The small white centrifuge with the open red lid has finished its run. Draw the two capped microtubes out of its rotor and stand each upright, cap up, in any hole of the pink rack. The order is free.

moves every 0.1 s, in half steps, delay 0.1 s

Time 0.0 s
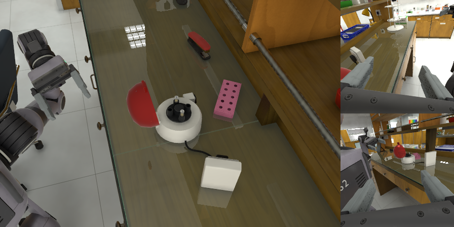C551 R428655257535506594594495465094e365708202 L441652378554530421416530454094e402706431

hold
R500496500 L500496500
R500484500e500484500 L500484500e500484500
R500468500e500466500 L500468500e500468500
R500454500e501456498 L500454500e500454503
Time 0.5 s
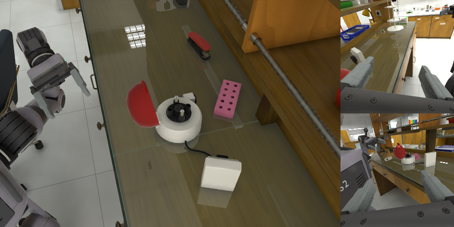C551 R428651257535506594594495465094e365704202 L441648378554530421416530454094e402702432

R500448500e504452498 L500448500e503448505
R500452500e503454500 L500450500e502450504
R500456500e500458500 L500456500e502456501
R500460500e500460500 L500460500e498462499
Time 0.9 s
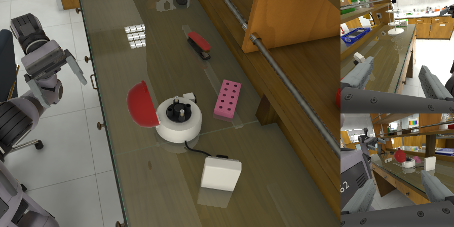C551 R428640257535506594594495465094e366694202 L441638378554530421416530454094e403691433

R500462500e497462500 L500462500e498464499
R500460500e500460500 L500460500e500460500
R500462500e500460500 L500462500e500462500
R500470500e496466502 L500470500e497472495
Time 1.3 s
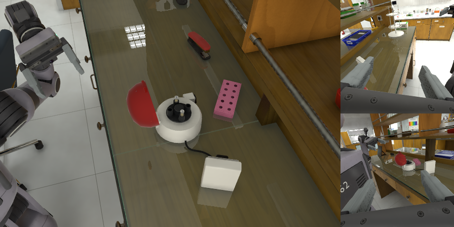C551 R428632257535506594594495466094e366686202 L441629379554530421416530454094e402683433

R500486500e492480504 L500486500e495486491
hold
R500500500 L500500500
hold
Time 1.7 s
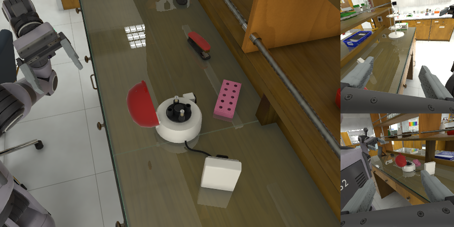C551 R428630257535506594594495465094e365683202 L441627378554530421416530454094e402681431

hold
L517500508502498504494
L538502517505498507481
L563506527508496512500
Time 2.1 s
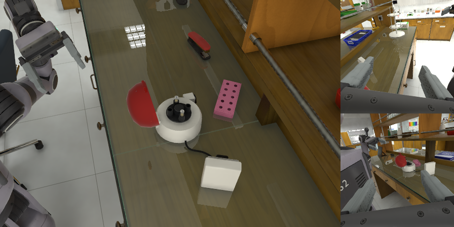C551 R428630257535506594594495465094e365683202 L445628380554532422416529454086e402679433

L584510536510494516476
L596512540513494518500e527454524
L597514542513494518487e534450522
L597514542512492517500e538452517
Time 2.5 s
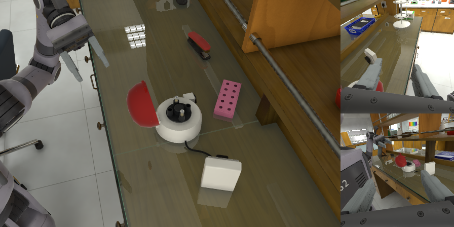C551 R428630257535506594594495465094e365683202 L464630388551546427414522454049e407669437

L596512540510492516500
L597514542510492516500
L597518542512490514500
L594526539512490514500
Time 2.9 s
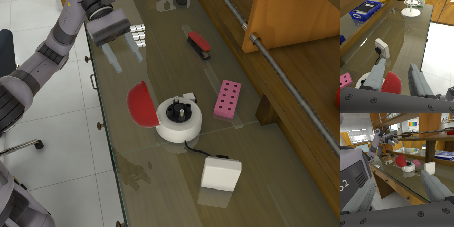C551 R428630257535506594594495465094e365683202 L484633397548557434414515450049e416659440

L590534541513492516497
L583550543515492517500e541468497
L573564543515492520500
L557578540517494521500
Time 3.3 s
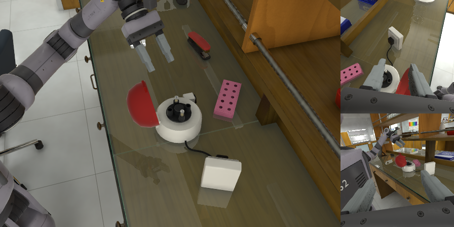C551 R428630257535506594594495465094e365683202 L502644406543570443415508447049e424651439

L543588539518496522500
L529596538517498521500
L517594536516498518500e506494499
L510574529514498514500e507500498
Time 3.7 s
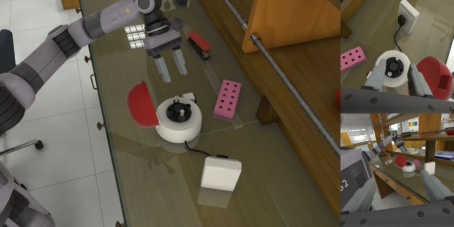C551 R428630257535506594594495465094e365683202 L508661413533581451415502447046e426648439

L506548518510498510500
L504524508
L499508504502500501500
L499500502
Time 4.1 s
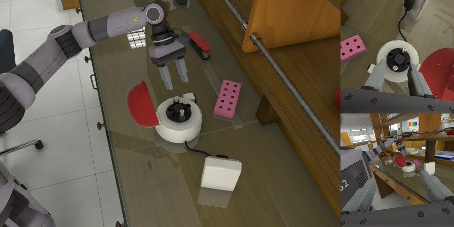C551 R428630257535506594594495465094e365683202 L509671417528586456416500446046e427648439

hold
L501502498500500500481
L501514498
L501530496
L501544496
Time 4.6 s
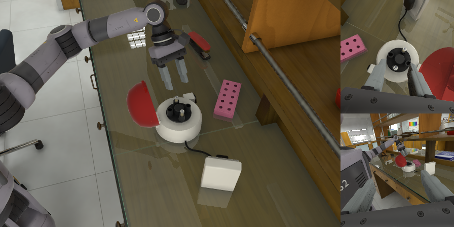C551 R428630257535506594594495465094e365683202 L509673417528586456416500446046e427648439

L501550498
L500544500
L500536500
L500526500
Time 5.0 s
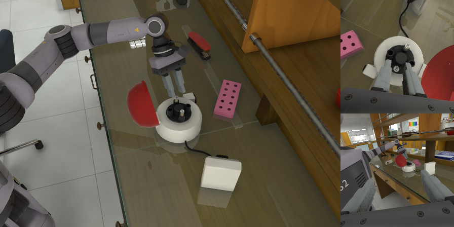C551 R428630257535506594594495465094e365683202 L509681416527586456416500446027e425649439

L500520500e500506500
L500510500e498510499
hold
hold
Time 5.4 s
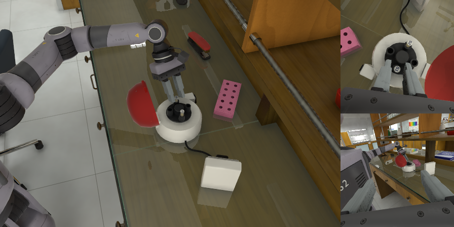C551 R428630257535506594594495465094e365683202 L510686416528585456416500446027e424650439

L500500500500500500483
L500500500
hold
hold
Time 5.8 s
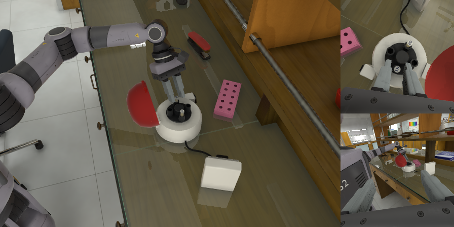C551 R428630257535506594594495465094e365683202 L510686416528585456416500446021e424650439

hold
hold
L500500500502500501497
hold
L500500500500500500500
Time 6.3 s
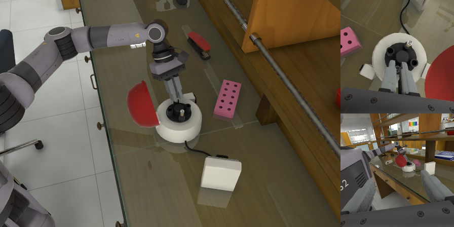C551 R428630257535506594594495465094e365683202 L510686416528586457416500446012e424650439

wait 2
L500484500
L502468501
L505456507500498500500
L512456517500492500500
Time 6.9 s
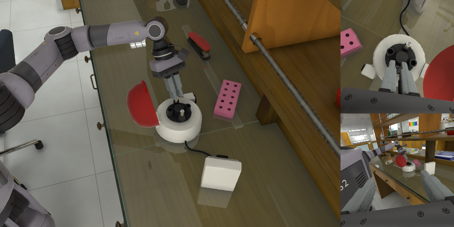C551 R428630257535506594594495465094e365683202 L510682416528586457416500446012e425649439

L523460536500480500500
L530468552500468500500
L536484561500464500500
L537502563500462500500
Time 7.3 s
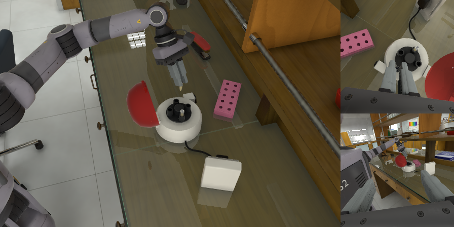C551 R428630257535506594594495465094e365683202 L514674423533586461424500435012e428647439

L539522557500462500500
L538538548501462498500e505504497
L541552535501462498500
L545558523500462497500
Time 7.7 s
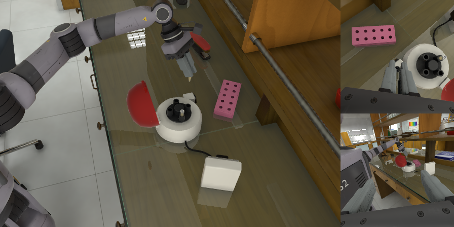C551 R428630257535506594594495465094e365683202 L523679437544586473448500414011e431646438

L552556508500462500500
L561550494500462500500
L571538482500462500500
L575524473498462499500
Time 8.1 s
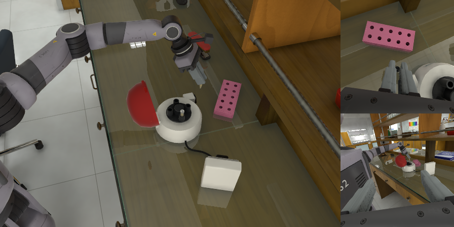C551 R428630257535506594594495465094e365683202 L535691438549586487475500403011e440643434

L580508467500462497500
L580498467501466498500
L565494473500478500500
L547496479
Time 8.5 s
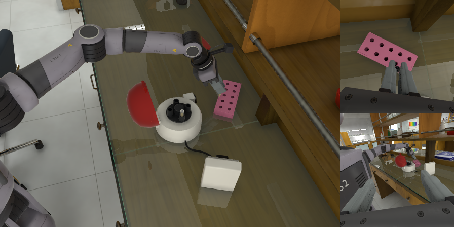C551 R428630257535506594594495465094e365683202 L552692432552586500500500400011e455639423

L526498490
hold
L500500500501500498500
L500500500
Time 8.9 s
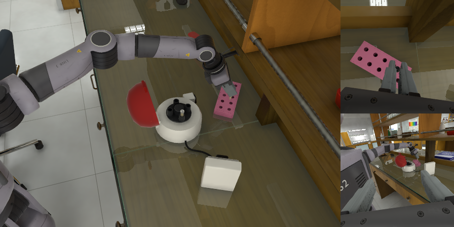C551 R428630257535506594594495465094e365683202 L557692430551586501502500400011e458639419

hold
L502502501
L508512503
L512524507
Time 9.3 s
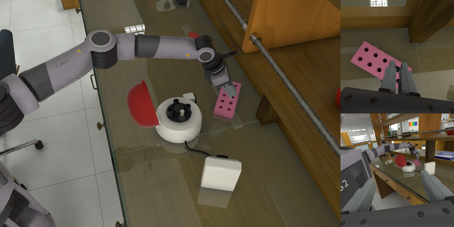C551 R428630257535506594594495465094e365683202 L558693430552585501502500400012e459639418

L509532505
L503534502
L500530500
L500526500
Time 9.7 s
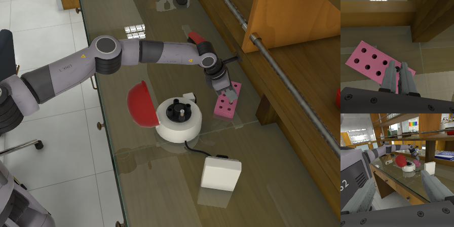C551 R428630257535506594594495465094e365683202 L559699431552585501502500400011e461642416

L500522500499500502500
L500518500
L500512500
hold
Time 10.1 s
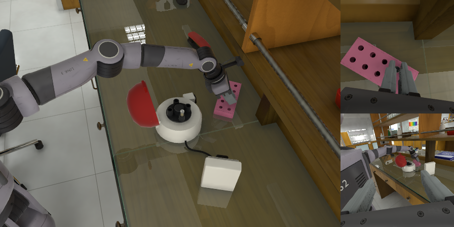C551 R428630257535506594594495465094e365683202 L559703431551586501502500400011e462643415

hold
hold
L500500500500500500510
hold
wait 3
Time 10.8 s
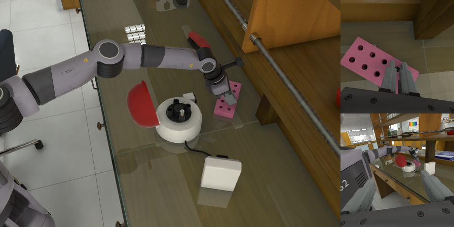C551 R428630257535506594594495465094e365683202 L559703431551586501502500400021e462643415

hold
hold
hold
hold
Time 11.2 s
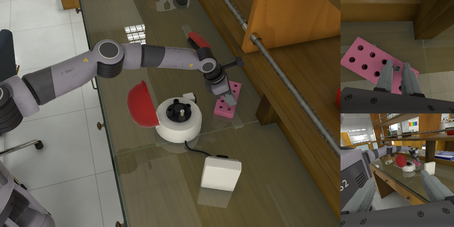C551 R428630257535506594594495465094e365683202 L559703431551586501502500400021e462643415

hold
hold
hold
hold
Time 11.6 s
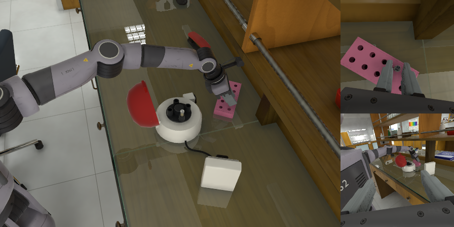C551 R428630257535506594594495465094e365683202 L559703431551586501502500400021e462643415

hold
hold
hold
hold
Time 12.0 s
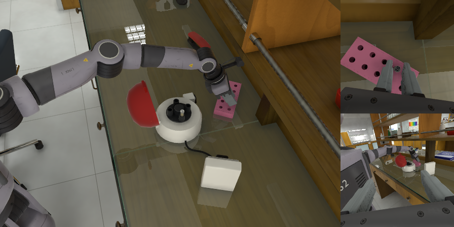C551 R428630257535506594594495465094e365683202 L559703431551586501502500400021e462643415

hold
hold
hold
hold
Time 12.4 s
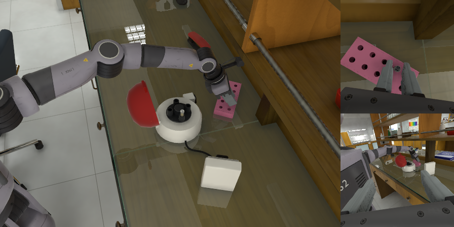C551 R428630257535506594594495465094e365683202 L559703431551586501502500400021e462643415

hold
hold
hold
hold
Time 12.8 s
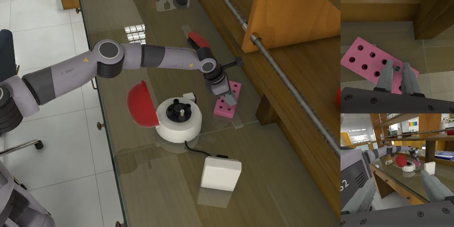C551 R428630257535506594594495465094e365683202 L559703431551586501502500400021e462643415

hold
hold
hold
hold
L500482500
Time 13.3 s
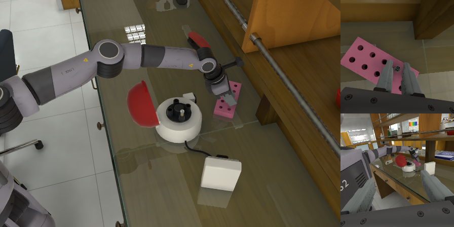C551 R428630257535506594594495465094e365683202 L559703431551586501502500400021e462643415

L498464499
Re498500499 L483458492500506500500e475474529
L467464484501516498504
L450472476500526497500
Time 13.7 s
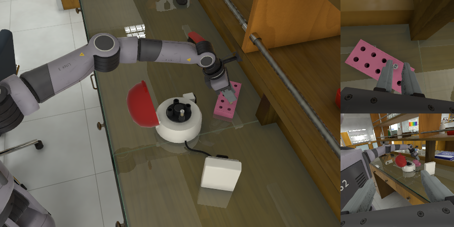C551 R428630256535506594594495465094e365683202 L555696429552586498497500400021e457639421

L440476470498534499506
L436478467498538499500
L439478467498538499500
L445476469498538499500
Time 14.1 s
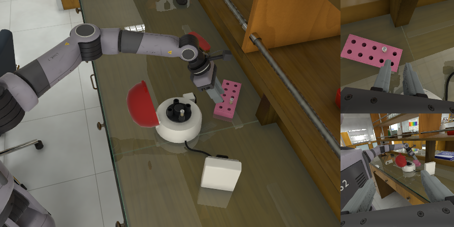C551 R428630257535506594594495466094e365683202 L542691422551585484471499404027e443642432

L453472473498540499504
L457470474498540499500
L461468475498538499500
L461466475498538499500
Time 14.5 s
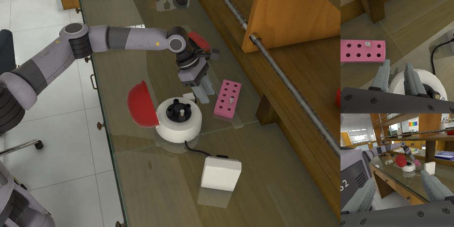C551 R428630257535506594594495465094e365683202 L533684416545584469445499417031e437644435

L461466475498538499500
L460468470498538499500
L454472468498538499500
L449478465498538499500
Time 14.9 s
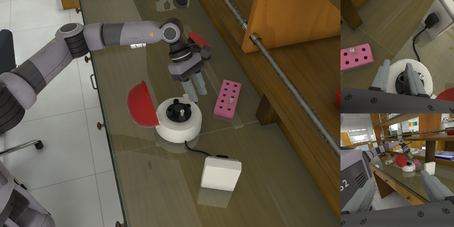C551 R428630257535506594594495465094e365683202 L524677410536583457423500436031e434645436

L446486465498536499500
L451498469498524499500e479520507
L461508475500510500500e477522507
L480508484e486510504
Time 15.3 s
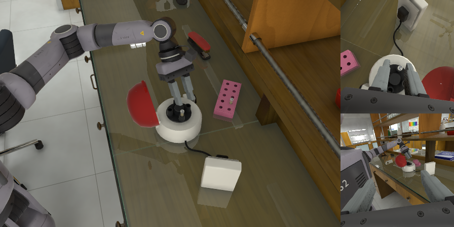C551 R428630257535506594594495465094e365683202 L514676404529582450413500451031e430647438

L494504495
hold
hold
L505512497500500500495
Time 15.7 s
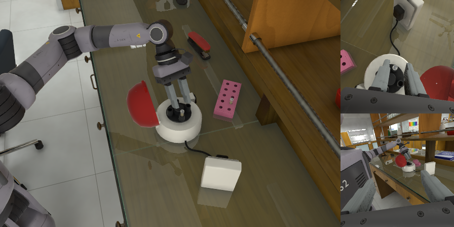C551 R428630257535506594594495465094e365683202 L513677402528582450413500451031e429648438

L511524493
L509532495
L504530498
L500526500
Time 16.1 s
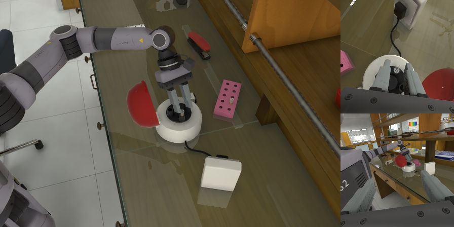C551 R428630257535506594594495465094e365683202 L514682401528582450413500451026e429648438

L499520502
L500512500
hold
L500500500
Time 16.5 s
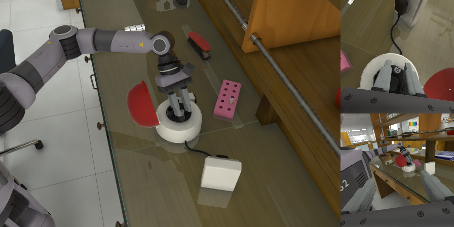C551 R428630257535506594594495465094e365683202 L514685401528582450413500451026e429648438

L500500500500500500483
hold
hold
hold
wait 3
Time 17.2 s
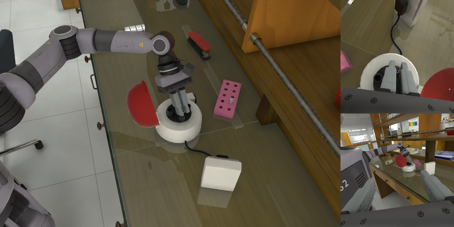C551 R428630257535506594594495465094e365683202 L514686402528582450413500451012e429648438

L500500500500500500497
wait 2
L500484500
L500468500
L502460507500496500500
L508460516500492500500
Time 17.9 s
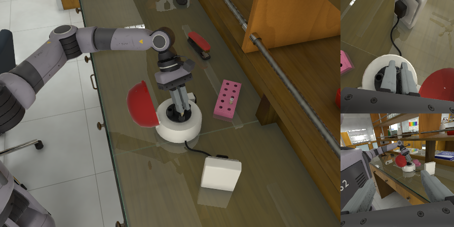C551 R428630257535506594594495465094e365683202 L514680402529582451414500450012e429647438

L516470528500480500500
L520482536500468500500
L522492546498464499500
L524494550498462499500
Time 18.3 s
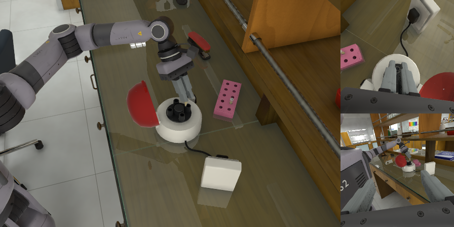C551 R428630257535506594594495465094e365683202 L518675408537582456423500436012e429647438

L525498553500462500500e497506500
L523502554500462500500e497508500
L525508556500462500500
L524512557500462500500
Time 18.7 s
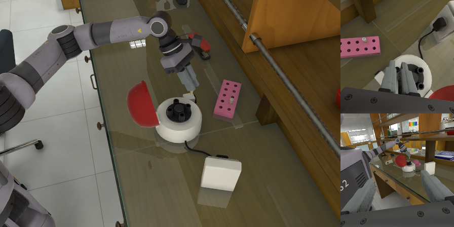C551 R428630257535506594594495465094e365683202 L523676421548582470447500415012e428648439

L523516554501464498500
L521520550501464498500
L523526549500462500500
L524532544500462500500
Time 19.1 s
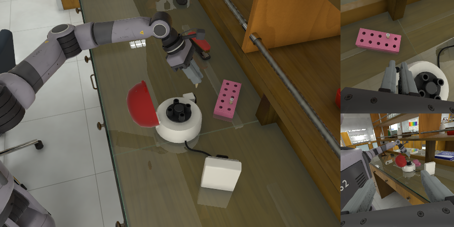C551 R428630257535506594594495465094e365683202 L528680433555582484473500404012e428647439

L526536541500462500500
L529540538500462500500
L535538536500462500500
L545534530501464498500
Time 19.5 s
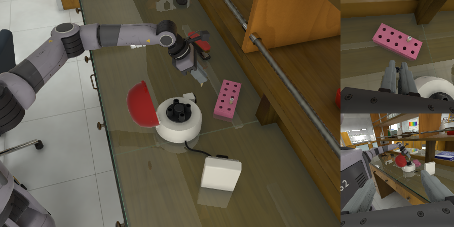C551 R428630257535506594594495465094e365683202 L534688440557582499498500400012e431645438

L557526525501470498500
L567516522500476500500
L562502516500486500500
L548494507500494500500
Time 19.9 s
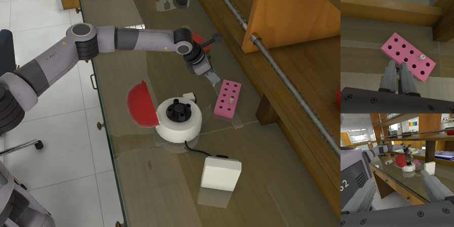C551 R428630257535506594594495465094e365683202 L548692446556582511519500402012e447641429

L526492503
hold
hold
hold
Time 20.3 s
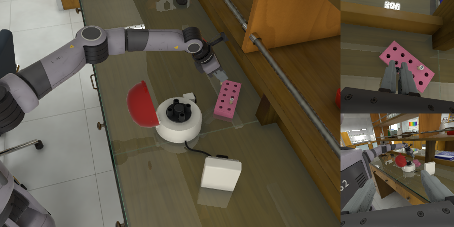C551 R428630257535506594594495465094e365683202 L551691447556582511520500402012e451640426

L512504502
L524512501
L529524502e537498466
L523532503e536504467
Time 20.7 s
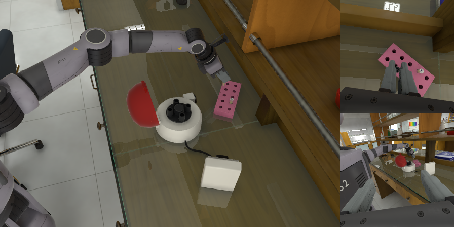C551 R428630257535506594594495465094e365683202 L554693447556582511520500402012e454640424

L513532503e523510477
L504530501e512510489
L500524500
L500522500
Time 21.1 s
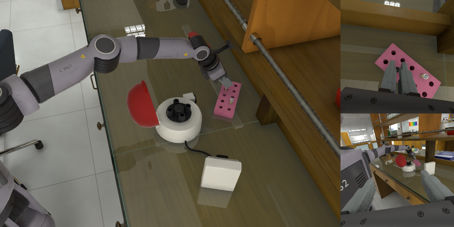C551 R428630257535506594594495465094e364683202 L557700447556582511520500402012e459642418

L500520500
L501516498
L500510500
hold
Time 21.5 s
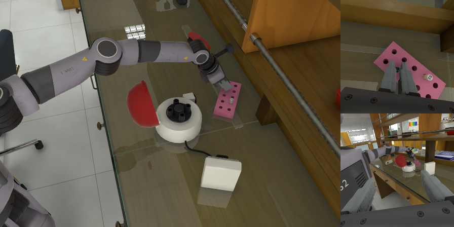C551 R428630256535506594594495465094e364683202 L557702448557582512520500402012e460643417

hold
L500508500499500502510
hold
hold
hold
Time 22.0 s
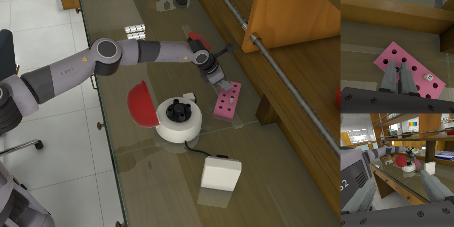C551 R428630257535506594594495465094e364683202 L557703448556582511520500402022e460644417

L498496499
L498482499
L496468502500500500513
L477462497
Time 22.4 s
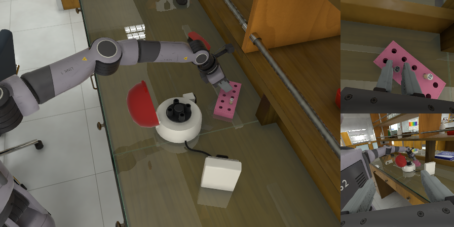C551 R428630257535506594594495465094e364683202 L557702447556582511520500402022e460643417

L451460491500500500510
L429460487
L423464485
L436476487
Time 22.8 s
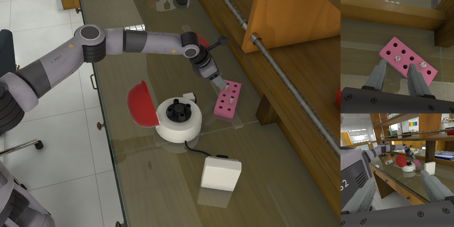C551 R428630257535506594594495466094e364683202 L545693445556582511520500402045e441642433

L457490494500500500500
L478500495
hold
hold
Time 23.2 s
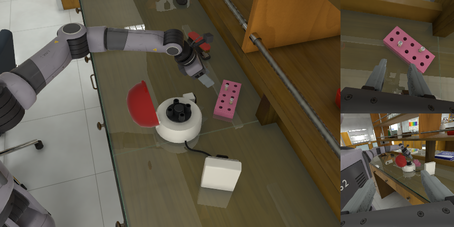C551 R428630257535506594594495466094e365683202 L537691444556582512520500402045e435645436

hold
hold
hold
hold
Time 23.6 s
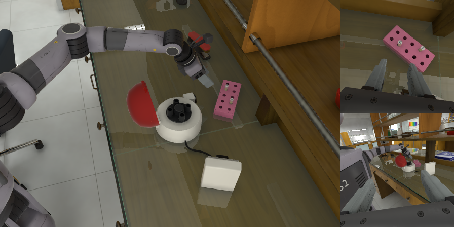C551 R428630257535506594594495466094e365683202 L537691443556582511520500402045e435645436

hold
hold
hold
hold
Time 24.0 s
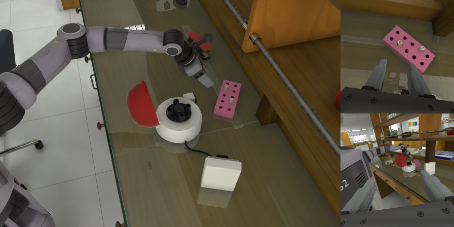C551 R428630257535506594594495465094e364683202 L537691443556582511520500402045e435644436

done
